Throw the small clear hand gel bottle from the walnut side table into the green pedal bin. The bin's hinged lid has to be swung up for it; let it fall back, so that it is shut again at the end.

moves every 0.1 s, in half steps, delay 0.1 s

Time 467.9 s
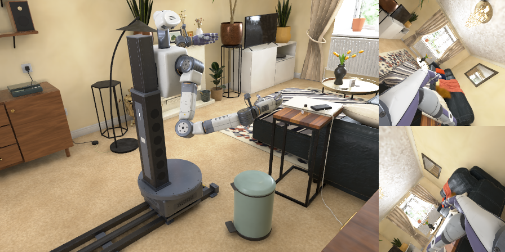C525 R599627612529487595594486469096t515488623i521606624m504606625r487607622l472604602e485661588 L533563741589496455455503411096t515512623i521394624m504394625r487393622l472396602e460639776

hold
E509498
E533494
E566488
E598481
E623476
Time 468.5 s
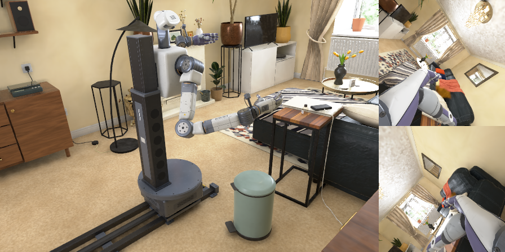C525 R599627612529487595594486469096t515488623i521606624m504606625r487607622l472604602e485661588 L533563741589496455455503411096t515512623i521394624m504394625r487393622l472396602e460639776

E635474
E631475
E613479
E583484
hold
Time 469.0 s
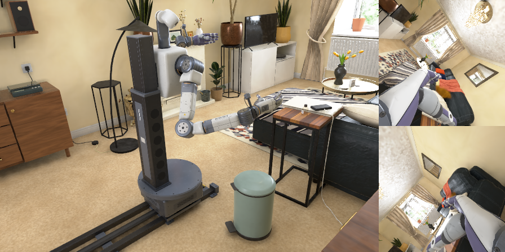C525 R599627612529487595594486469096t515488623i521606624m504606625r487607622l472604602e485661588 L533563741589496455455503411096t515512623i521394624m504394625r487393622l472396602e460639776

hold
hold
hold
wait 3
B500500499
B500500494
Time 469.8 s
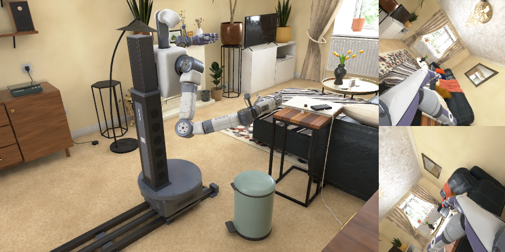C525 R599627612529487595594486469096t515488623i521606624m504606625r487607622l472604602e485661588 L533563741589496455455503411096t515512623i521394624m504394625r487393622l472396602e460639776

B501500485
B502500476
B503500467
B503500458
B504500451
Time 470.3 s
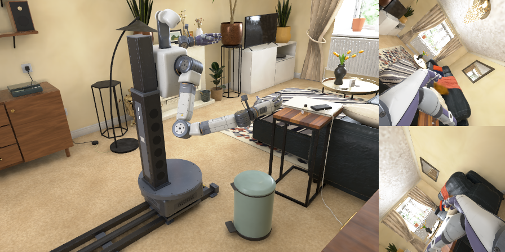C525 R596627603535487593592486463096t515488623i521606624m504606625r487607622l472604602e480661587 L539563736586496449449503414096t515512623i521394624m504394625r487393622l472396602e468639776

B504500445
B505501439
B505501432
B505501427
B505502423
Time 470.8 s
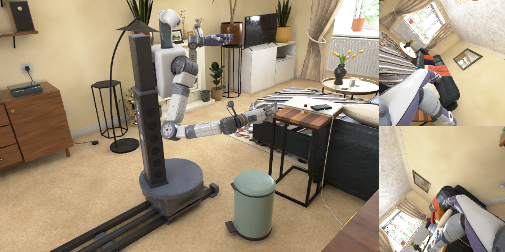C525 R581627574554487583582486444096t515488623i521606624m504606625r487607622l472604602e465661583 L554563716573496431432503427096t515512623i521394624m504394625r487393622l472396602e493639770

B505502421
B505502419
B505502419
B505502417
B504503418
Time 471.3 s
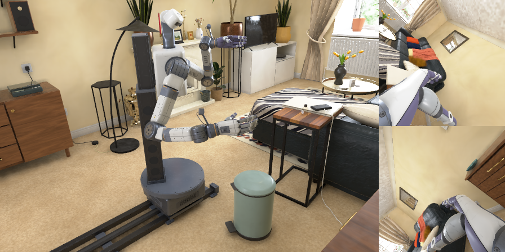C525 R551627541576487563562486422096t515488623i521606624m504606625r487607622l472604602e442661584 L567563685549496413413503451096t515512623i521394624m504394625r487393622l472396602e525639755

B503503420
B503502424
B503502428
B502503433
B502503438
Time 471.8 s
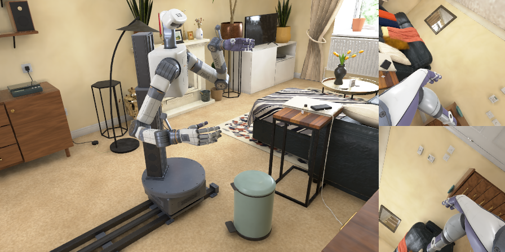C525 R512628519592487538536486408096t515488623i521606624m504606625r487607622l472604602e420661592 L569563652522496402402503478096t515512623i521394624m504394625r487393622l472396602e549639731

B502502444
B501501451
B501501459
B501501467
B500501476
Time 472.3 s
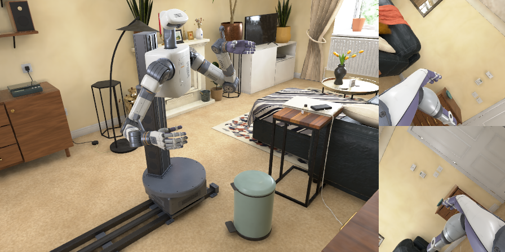C525 R482628511597487519517486402096t515488623i521606624m504606625r487607622l472604602e407661601 L565563630502496400400503498096t515512623i521394624m504394625r487393622l472396602e561639712

B500501485
hold
hold
hold
hold
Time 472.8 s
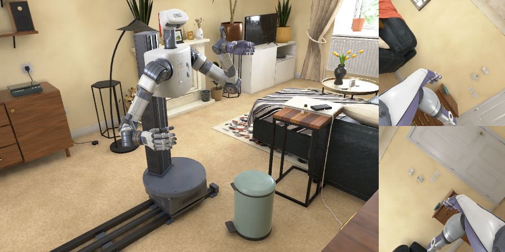C525 R474627510598487514512486402096t515488623i521606624m504606625r487607622l472604602e404661604 L563563625497496400400503503096t515512623i521394624m504394625r487393622l472396602e563639707

hold
hold
hold
R500506500e500508500 L500506500e500508500
R500520500e500520500 L500520500e500520500
R500538500e500536500 L500538500e498536501
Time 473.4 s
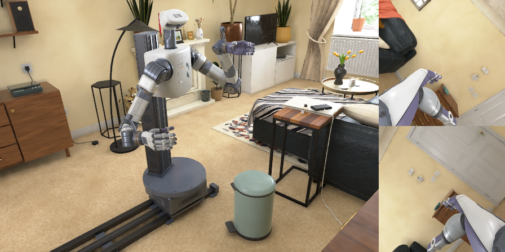C525 R474628511598487514512486402096t515488623i521606624m504606625r487607622l472604602e404662604 L563564625497496400400503503096t515512623i521394624m504394625r487393622l472396602e563639707

R500550500e502546503 L500550500e495550504
R500558500e505550504 L500558500e492558506
R500552500e504548502 L500552500e495552504
R500548500e503546500 L500548500e498548501
R500544500e500544500 L500542500e502544499
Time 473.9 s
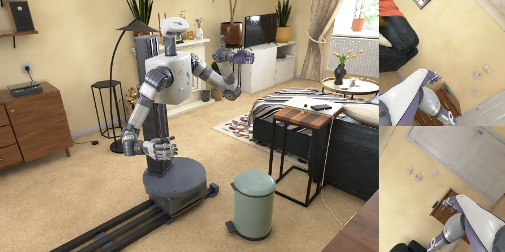C525 R474641511598487514512486402096t515488623i521606624m504606625r487607622l472604602e405672605 L563576625497496400400503503096t515512623i521394624m504394625r487393622l472396602e562651708

R500544500e500544500 L500544500e500544500
R500540500e499542498 L500540500e502540499
R500540500e499542498 L500542500e502542499
R500540500e499544498 L500542500e503540498
R500534500e492542496 L500534500e508534494
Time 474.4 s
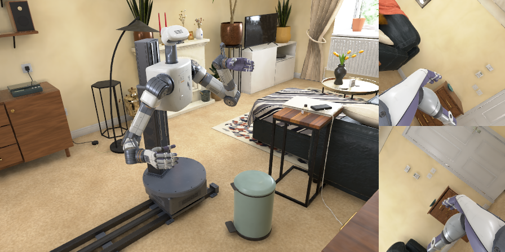C525 R474651511598487514512486402096t515488623i521606624m504606625r487607622l472604602e405683604 L563587625497496400400503503096t515512623i521394624m504394625r487393622l472396602e562661708

R500520500e492528496 L500520500e510520493
hold
hold
hold
hold
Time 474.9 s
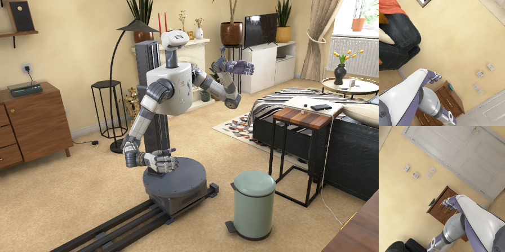C525 R474655511598487514512486402096t515488623i521606624m504606625r487607622l472604602e404689604 L563590625497496400400503503096t515512623i521394624m504394625r487393622l472396602e563666706

hold
Rt501500500i500501500
Rt520512503i501507497m500504500r500501500
Rt550542495i502517492m500514497r499509497l499502499
Rt559572477i504532479m500534488r498516493l495508495
Rt535589458i505530478m500534485r496530483l491514489
Rt494579455m501529482l490515486
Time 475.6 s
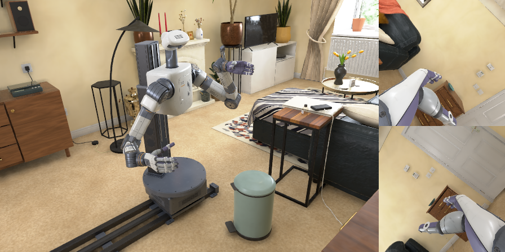C525 R474655511598487514512486402083t563524620i523621617m504623622r487615619l470607601e404689604 L563590625497496400400503503096t515512623i521394624m504394625r487393622l472396602e563666707

Ri502509491r497520484l493510490
Ri501505495m500508491r498509490
Rt491507497i500504496r499505494l498503496
R501504502i500503496l499502497 L503502500t500494501i500506501m500507500r500507500l500505503
R506512511494498502500t497501500i500503496m500501499r500501499l500502497 L514506505503498500500t500497501i500504501m500501500r500506500l500504502
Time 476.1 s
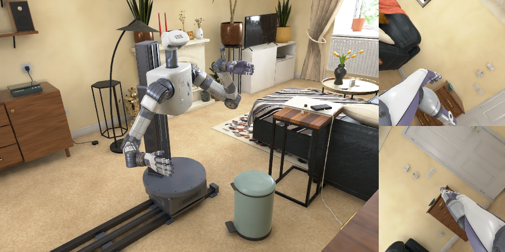C525 R474655511598487514512486402029t558603575i527641600m504652603r482644598l461621588e404689604 L563590625497496400400503503096t515512623i521394624m504394625r487393622l472396602e563666707

R514524522489494506500t500500499i500504495 L529514511507496500500t500484503i500509502m500506500r500508500l500506503
R523544540480490510500t499501499i501504495 L549526521516494501500t500494500i500505500m500505500r500505500l500504502
R534564557474488515500t501500500 L567538529520492500500m500505500r500505500
R542580571468484517500i500502497 L589546538526488501500t500501499i500502499m500505500
R545590579463482518500t500500501i500502497 L601552543530488500500t500492501i500504501m500504500
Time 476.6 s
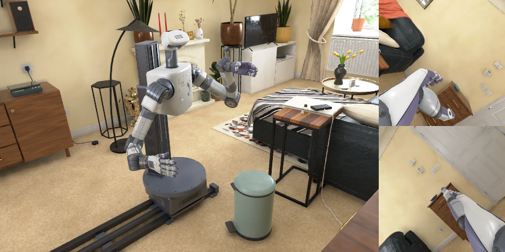C525 R478663518598495520519475405030t556604574i527643598m504653602r482645597l461621588e409692609 L572595629500505400400503500083t515501625i521405626m504402625r488403622l472404607e563666715

R546596580462480519500 L606554547530486500500t500480501i500510501m500507500e497484588
R545600582462480519500t501500500i500502498 L606556550530486500500t500501500i500499500m500501500
R545598582462482519500t499501499 L605556551530486500500m500499500
R544600580462482519500i500502497e516504533 L605556551530486500500i500494499
R542602578463482521500e486494521 L605554551530486500500
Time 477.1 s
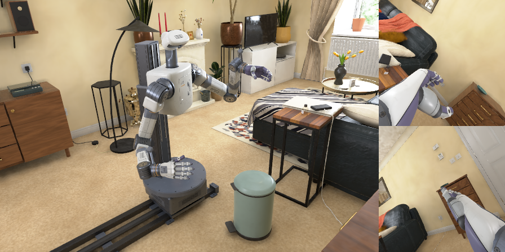C525 R489687538593518533538452421030t557603575i527644597m504653602r482645597l461621588e418695619 L598610640511529405401505490075t515496625i521407626m504406625r488404622l472404607e562663734

R540604575463482521500i500500499e455480504 L605552551530486500500
R540604575462482519500i500499501l499502497e437474487 L602552551530488500500
R539606574462482519500e439474473 L602554551530486500500
R538610572462482519500e448476465 L604554554532486498500
R536608570465482520500e459480456 L601554553532486498500
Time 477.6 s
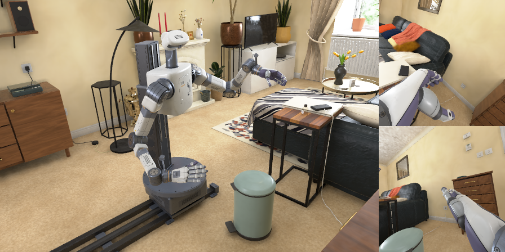C525 R499714558582544537557438446030t556604574i527644596m504653602r482645597l461621588e409691620 L624624653521552417402509481081t515501625i521405625m504405625r488404622l472404607e562658744

R536612570463482521500e470484447 L603554555532486498500
R534614567462482519500e490496457 L603556555530486500500
R534616564462482519500e509506466 L601554556530484500500
R535618562462482519500e527516479 L599558557533484500500
R532620558462482519500e537520482 L598558556534484499500
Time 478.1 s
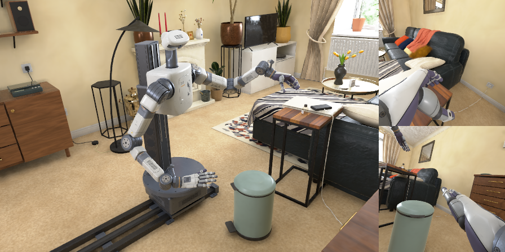C525 R508743574568567531573437476029t556604574i527644597m504653602r482645597l461621588e404689610 L649638668529572437405515473081t515501625i521405625m504405625r488405622l472404607e565652745

R531620554462482519500e545522486 L597560554534484499500
R528620547463482518500e554526491 L589560550534484499500
R525612539466484518500e561526501 L580558545532486498500
R521596527473488513500e559524505 L562554535527488499500
R515576516480492510500 L547548525522490499500
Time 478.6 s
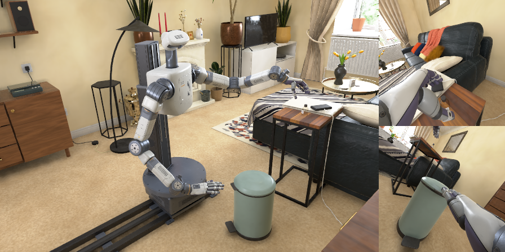C525 R514773586552584516584446506029t556604574i527643597m504653602r482645597l461621588e416695607 L672653682536586464409524467081t515501625i521405625m504405625r488405622l472404607e570648738

R509556508488494507500 L527538512516492498500
R505536504494496505500 L514526505509496498500
R504518502497498502500 L506514501504498499500
hold
hold
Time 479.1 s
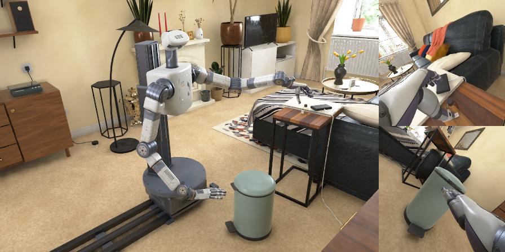C525 R517786589547588509586452516029t556604574i527643597m504653602r482645597l461621588e426698608 L679662686538589476411529465081t515501625i521405625m504405625r488405622l472404607e571648734

hold
Lt500501500i500501500m500501500r500501500l500501500
R506498501 L499510498t500490500i500511500m500510500r500510500l500509503
R512496503 L496522495t500494501i500504501m500502500r500506500l500504502
R525492503 L497540492t500499500i500503500m500503500l500504501
R532490506 L500552493t500499499i500503500m500504500r500504500l500500499
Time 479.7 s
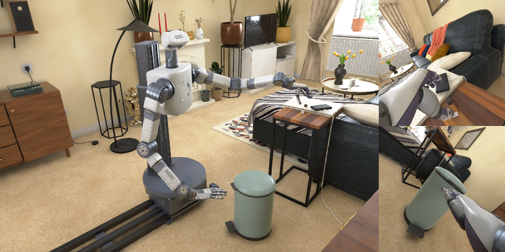C525 R518786589547588509586452516029t556604574i527643597m504653602r482645597l461621588e426699608 L679664686538589476411529465068t515495625i521412626m504411625r488411622l473413610e571649733

R536490508 L504558492t500496499i500502499m500505500r500504500l500501500
R534494509 L505556494t500499500i500503500m500504500
R530496507 L505546494t500499500i500500499m500501500
R522498506 L506538495t500489500i500507500m500504500
R515498503 L505524496t500497500i500502500m500501500
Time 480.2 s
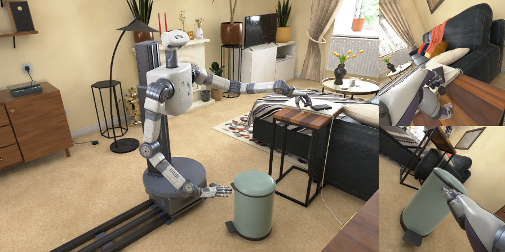C525 R526784590547588509586452516029t556604574i527643597m504653602r482645597l461621588e430699607 L680677684538590476411529465065t515494625i521414625m504415625r488415622l474417611e569653731

R510500503 L503514498t500495500i500504501m500502500
L500508500t500504500i500498500m500499500
L500504500501500502500
hold
hold
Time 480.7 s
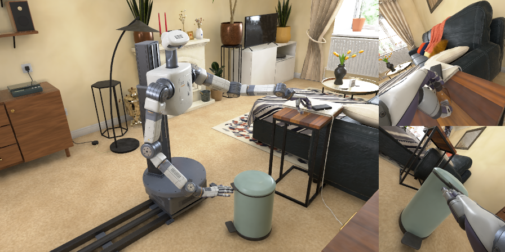C525 R528784591547588509586452516029t556604574i527643597m504653602r482645597l461621588e431700607 L680681684538590477411528465059t515490625i521417625m504416625r488415622l474417611e569654729

hold
R500490500499502498500 Lt500496500i500505500m500505500r500505500l499497498
R503478500 Ll499497498
R503460500 Li500505500m500505500r500505500l499497498
R506446501e457488477 Lt500496500i500505500m500505500r500505500l499497498
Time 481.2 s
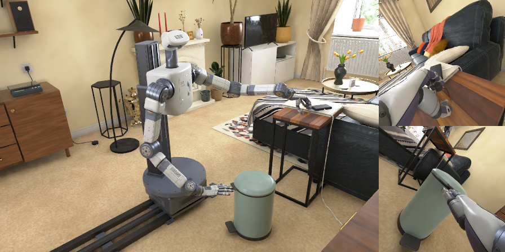C525 R528781591547588508586452516029t556604574i527643597m504652602r482645597l461621588e430699608 L680680684537590477411528465053t515488625i521420625m504420625r488419622l474417611e569654729

R515424503e449482456 Li500505500m500505500r500505500l499497498
R525406506500500497500e452478441 Lt500496500i500505500m500505500r500505500l499493498
R534398509m500502498e462476428 Lt500496500i500505500m500505500r500505500l499492498
R539398511500500497500e476474410 Lt500496500i500505500m500505500r500505500
R543404513502500496500e494478416 Lt500495500i500505500m500505500r500505500
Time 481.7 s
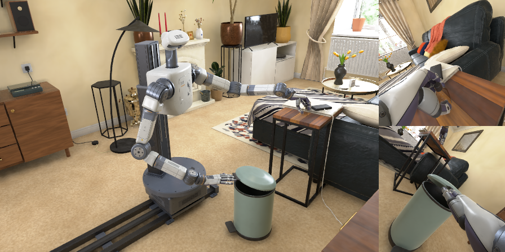C525 R533761592548587508586452516029t556604574i527643597m504652603r482645597l461621588e419695597 L680680684537590477411528465041t515483625i521427625m504427625r488427622l473412610e569654729

R544410512502498496500e506492468 Lt500495500i500505500m500505500r500505500
R551414514502498496500m501502498e517514529 Lt500494500i500505500m500505500r500505500
R559416515 Lt500496499i500502499m500501499r500506500
R567420515500502497500m501503497 Lt500489498i500504499m500502499r500504500
R574424514 Lt501483496i500506498m500503498l500501500
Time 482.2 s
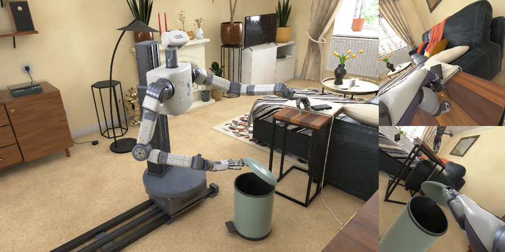C525 R546739596550586509584449516029t556604574i527643597m504652603r482645597l461621588e421695593 L680680684537590477411528465034t515480625i521431625m504431626r488435622l472410609e569654729

R572434515m500503497e563520520 L500492500t501483496i500508498m500505498
R567448515500500497500m500503497e559512495 L499480498t501484496i500509498m500506498r500501500
R553464513m499502498e546506488 L490458497m500507498l500501500
R537476509m499499500e535504493 L477438493i499509498l500502501
R519486505m499499501e519502495 L464436492
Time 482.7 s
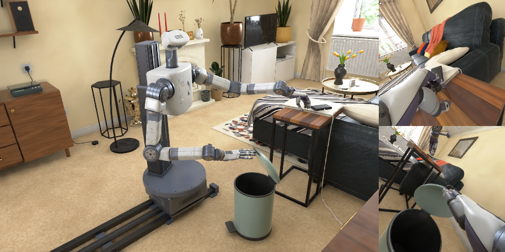C525 R562726599552585509584448515030t556604574i527643597m505655601r482645597l461621588e435699598 L679675683537590477411528465032t515477624i522432625m504431625r488437622l472411609e569653730

Rm499501499e508500497 L456448488e495494529
R501500502m500502497 L457468487l500499500e494498525
Rm500503496 L466482491
L481492495
Rm500502497
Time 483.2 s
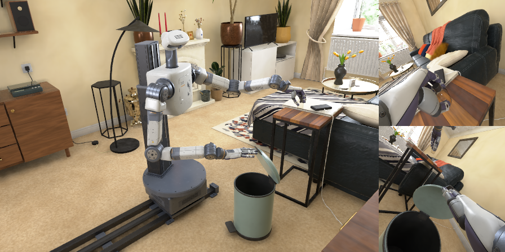C525 R563725600552585509584447515030t556604574i527643597m504654602r482645597l461621588e437700598 L670666681538590477411528465031t515478624i521432625m504431625r488437622l472412610e568652736

Rm500501499
Rm500502497
Rm500502497
Rm500501499 L496500498
Rm500502497 L483502491500504500500
Rm500501498 L464508482502508499500
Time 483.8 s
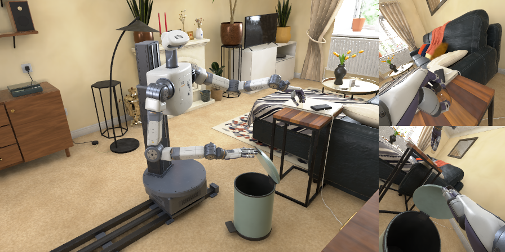C525 R563725600552585509584447515029t556604574i527643597m504653603r482645597l461621588e437700598 L669665680537590477410528466031t515478624i521432625m504431625r488437622l472412610e568652736

L437518470503516498500
Rm500502497 L414526460505522496500
Rm500503496 L394536453506526498500
Rm500502497 L382544452506528498500e462526546
Rm500502496 L378552452506528498500e461524548
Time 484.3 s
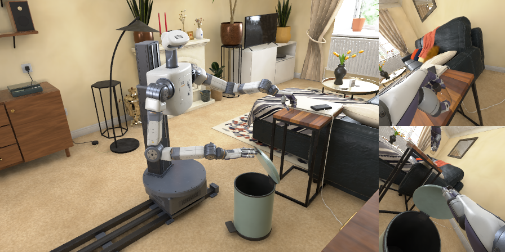C525 R563725600552585509584447515028t556604574i527643597m504651605r482645597l461621588e437700598 L650671671535590474407531481031t515478624i521432625m504431625r488437622l472412610e563658743

Rm500502498 L375556455506528498500e460524543
Rm500503496 L378560460504528499500e460526536
L380564461504526499500e457526533
Rm501503496 L382568467504526499500e457526530
Rm500504495 L381574470506526498500e457526526
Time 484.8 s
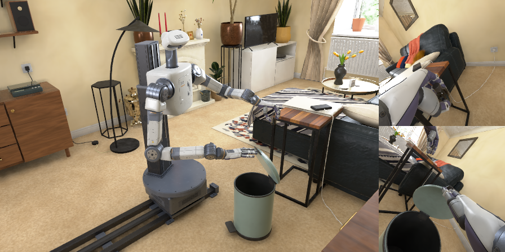C525 R563725600552585509584447515028t556604574i527643597m504651605r482645597l460621588e437700598 L620686661531590471406534504031t515478624i521432625m504431625r488437622l472412610e553664753

Rm500503496 L384576473505524496500e455528524
L388578475503524498500
Rm500502496 L388580475504524499500
Rm500501498 L392584474504522499500
Rm500502497 L393588469504522499500
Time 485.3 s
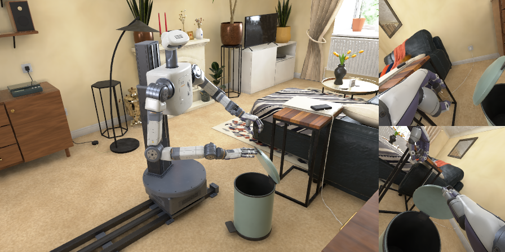C525 R563725600552585509584447515028t556604574i527643597m504651605r482645597l460621588e437700598 L591705655527591469410535525031t515478624i521432625m504431625r488437622l472412610e541671758

Rm500503496 L400590461504524499500e457540487
L410594451506524498500e464542472
Rm500504494 L424596440505522496500e467546457
Rm500504494 L440600425503522498500e474550439
Rm500504493 L462600411503520498500e485548421
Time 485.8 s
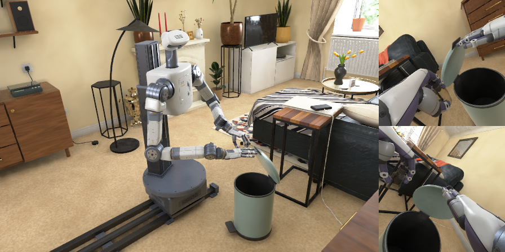C525 R563725600552585509584447515028t556604574i527643597m504651606r482645597l460621588e437700598 L569728643523592467417536543031t515478624i521432625m504431625r488437622l472412610e531682753

Rm500504493 L492594400504518499500
Rm501504492 L515584395503514498500
Rm501505491 L535578390502512499500
Rm501505491 L545574390502510499500
Rm500503493l500502497 L549568397502508499500e517506374
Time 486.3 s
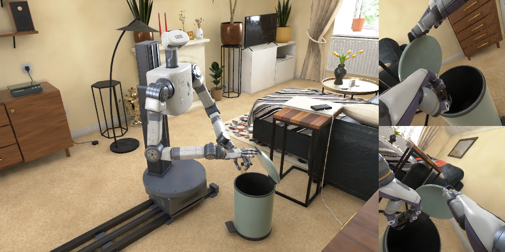C525 R563725600552585509584447515030t556604574i527643597m505655599r482645597l460621587e437700598 L570750617520592467424536555031t515478624i521432625m504431625r488437622l472412610e529692730

L542562407500506500500e510498379
L537554424500506500500e503494392
Rm500498504 L531546441e494494406
Rm500498506 L524534462
Rm500497506 L515522476502500499500
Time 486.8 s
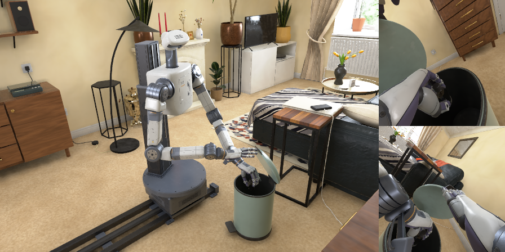C525 R563725600552585509584447515031t556604574i527643597m505656596r482645597l461621588e437700598 L578765598518593467428535559031t515478624i521432625m504431625r488437622l472412610e531692702

Rm500498505 L506512491
Rm500498503
hold
Rm500500501
Lt500486497
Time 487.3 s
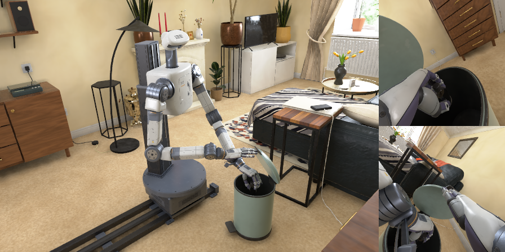C525 R563725600552585509584447515029t556604574i527643597m505653602r482645597l461621588e437700598 L579767596518593467428535559031t515478624i521432625m504431625r488437622l472412610e530692695

Lt500493499i500504499m500503499
Rm499500499 L502498499t500501500i500499500m500499500
Rm499502497 L502496499t500502500i500497500m500497500r500497500l500498499
Rm500502497 L500494500t500504500i500495500m500496500r500495500l500496499
Rm500502497 L498488504t500511500i500487500m500488500r500487500l500489496
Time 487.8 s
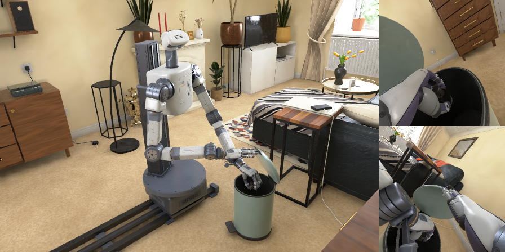C525 R563725600552585509584447515029t556604574i527643597m504652604r482645597l461621588e437700598 L579766596518593467428535559036t515480624i521430625m504429625r488435622l473412610e530692695

Rm500501498 L496480511t500522500i500477500m500479500r500471500l499485493
Rm500500499 L490464523t500528499i500472500m500471500r500465501
Rm500499501 L482448542i500479500r500476500l499492496
Rm500503496 L471440560t500512498m501485499r500488499
L462440575i500495499r500494499l500496498e513496609
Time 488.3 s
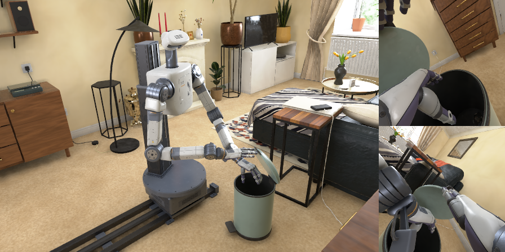C525 R563725599552585509584447515027t556604574i527643597m504649607r482645597l461621587e437700598 L577758602519593467428536559096t515510624i521397625m503398626r488399623l472399604e532692705

L454452585r500495499l500498499e502494612
Rm500505494 L449466592e490492609
R493504498m500505493 L447486596e476492604
R479512496501500502500m501505493 L447498599e467490598
R458528492m500505493 L446510597e461488593
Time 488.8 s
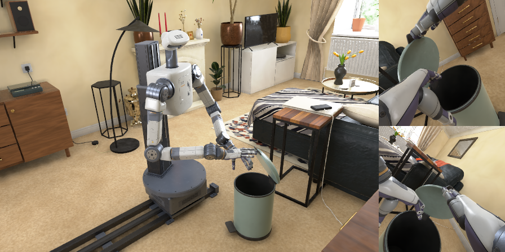C525 R562725599552585509584447515029t556604574i527643597m504652604r482645597l461621587e437700598 L565749624519593467428535559096t515512623i521394624m504393625r488393621l472396602e531691732

R438546485500500503500m500503497 L444516598e457484588
R425562482 L446518594e455480582
R421574480500498503500m500502497 L448520593e454478578
R425584484m500501499 L453516584e458476567
R433590485500500503500m500499501 L461512570e467476556
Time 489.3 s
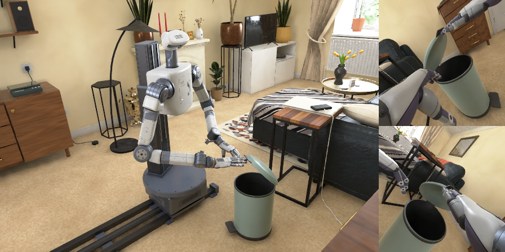C525 R546739596550586510584449516030t556604574i527643597m504655601r482645597l461621587e423695588 L552753647519593467428535559096t515512623i521394624m504393625r488393621l472396602e521687753

R445592487e513444372 L473506551e478480540
R453590485498500504500m500499501e540448378 L482502532e489486526
R458588484m500499501e552462413 L491496517
R463590488501500504500e552486455
R467590493e549502485
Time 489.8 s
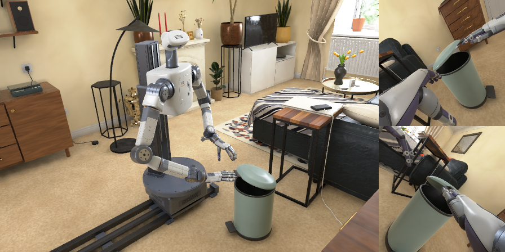C525 R533761592549587509585450516029t556604574i527643597m505653602r482645597l461622587e426683562 L546753657519593467428536559096t515512623i521394624m504393625r488393621l472396602e516682763

R475582497500500503500e542512503
R484566499500500503500
R490546500
R494528499l499502497
R497516500
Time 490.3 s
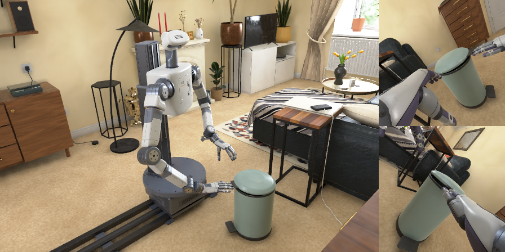C525 R528778591547588509586452516029t556604574i527643597m504653603r482645597l461622587e436685562 L546753657519593467428535559096t515512623i521394624m504393625r488393621l472396602e516682763

R500510500
R501508502m500501498
R501508502
R500510500
R500510500m500501499
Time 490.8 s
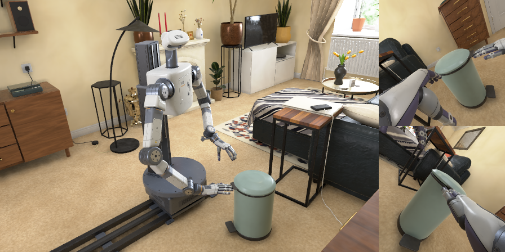C525 R528781591547588509586452516029t556604574i527643597m504652602r482645597l460621587e438686563 L546753657519593467428535559096t515512623i521394624m504393625r488393621l472396602e516682763

R500510500m500502498
R500508500
R500508500m501500500
R497510500m500499501
R485514497
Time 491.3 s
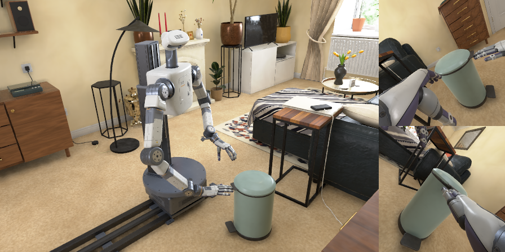C525 R528783591547588509586452516030t556604574i527643597m504654601r482645597l460621587e440687564 L546753657519593467428535559096t515512623i521394624m504393625r488393621l472396602e516682763

R464514492
R436506486
R415498482
R413494481
R426494486
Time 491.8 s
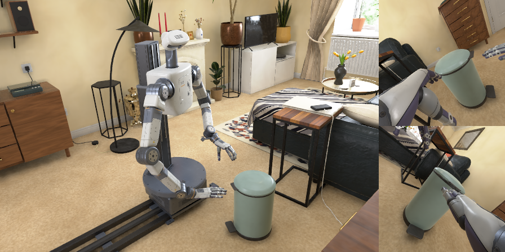C525 R515784588547588509586452516029t556604574i527643597m504653602r482645597l460621587e434685562 L546753657519593467428535559096t515512623i521394624m504393625r488393621l472396602e516682763

R449496489
R467496493
R484498495
hold
hold
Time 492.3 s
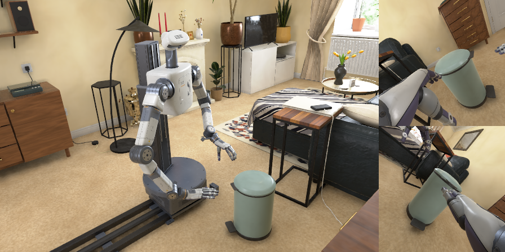C525 R505783586547588509586452516029t556604574i527643597m504653602r482645597l460621587e427681560 L546753657519593467428535559096t515512623i521394624m504393625r488393621l472396602e516682763

hold
hold
hold
hold
hold
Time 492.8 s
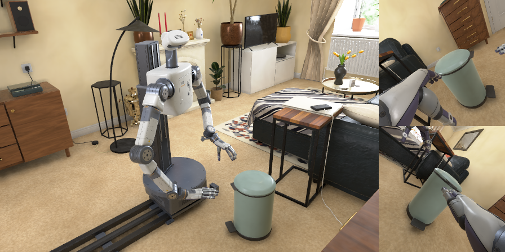C525 R505783586547588509586452516029t556604574i527643597m504653602r482645597l460621587e427681560 L546753657519593467428535559096t515512623i521394624m504393625r488393621l472396602e516682763

hold
hold
hold
hold
hold
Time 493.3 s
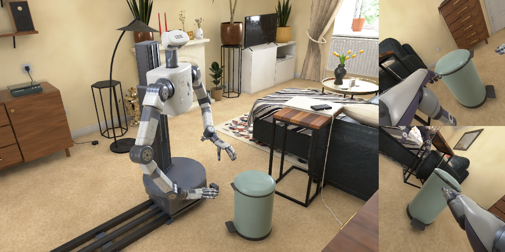C525 R505783586547588509586452516029t556604574i527643597m504653602r482645597l460621587e427681560 L546753657519593467428535559096t515512623i521394624m504393625r488393621l472396602e516682763

done
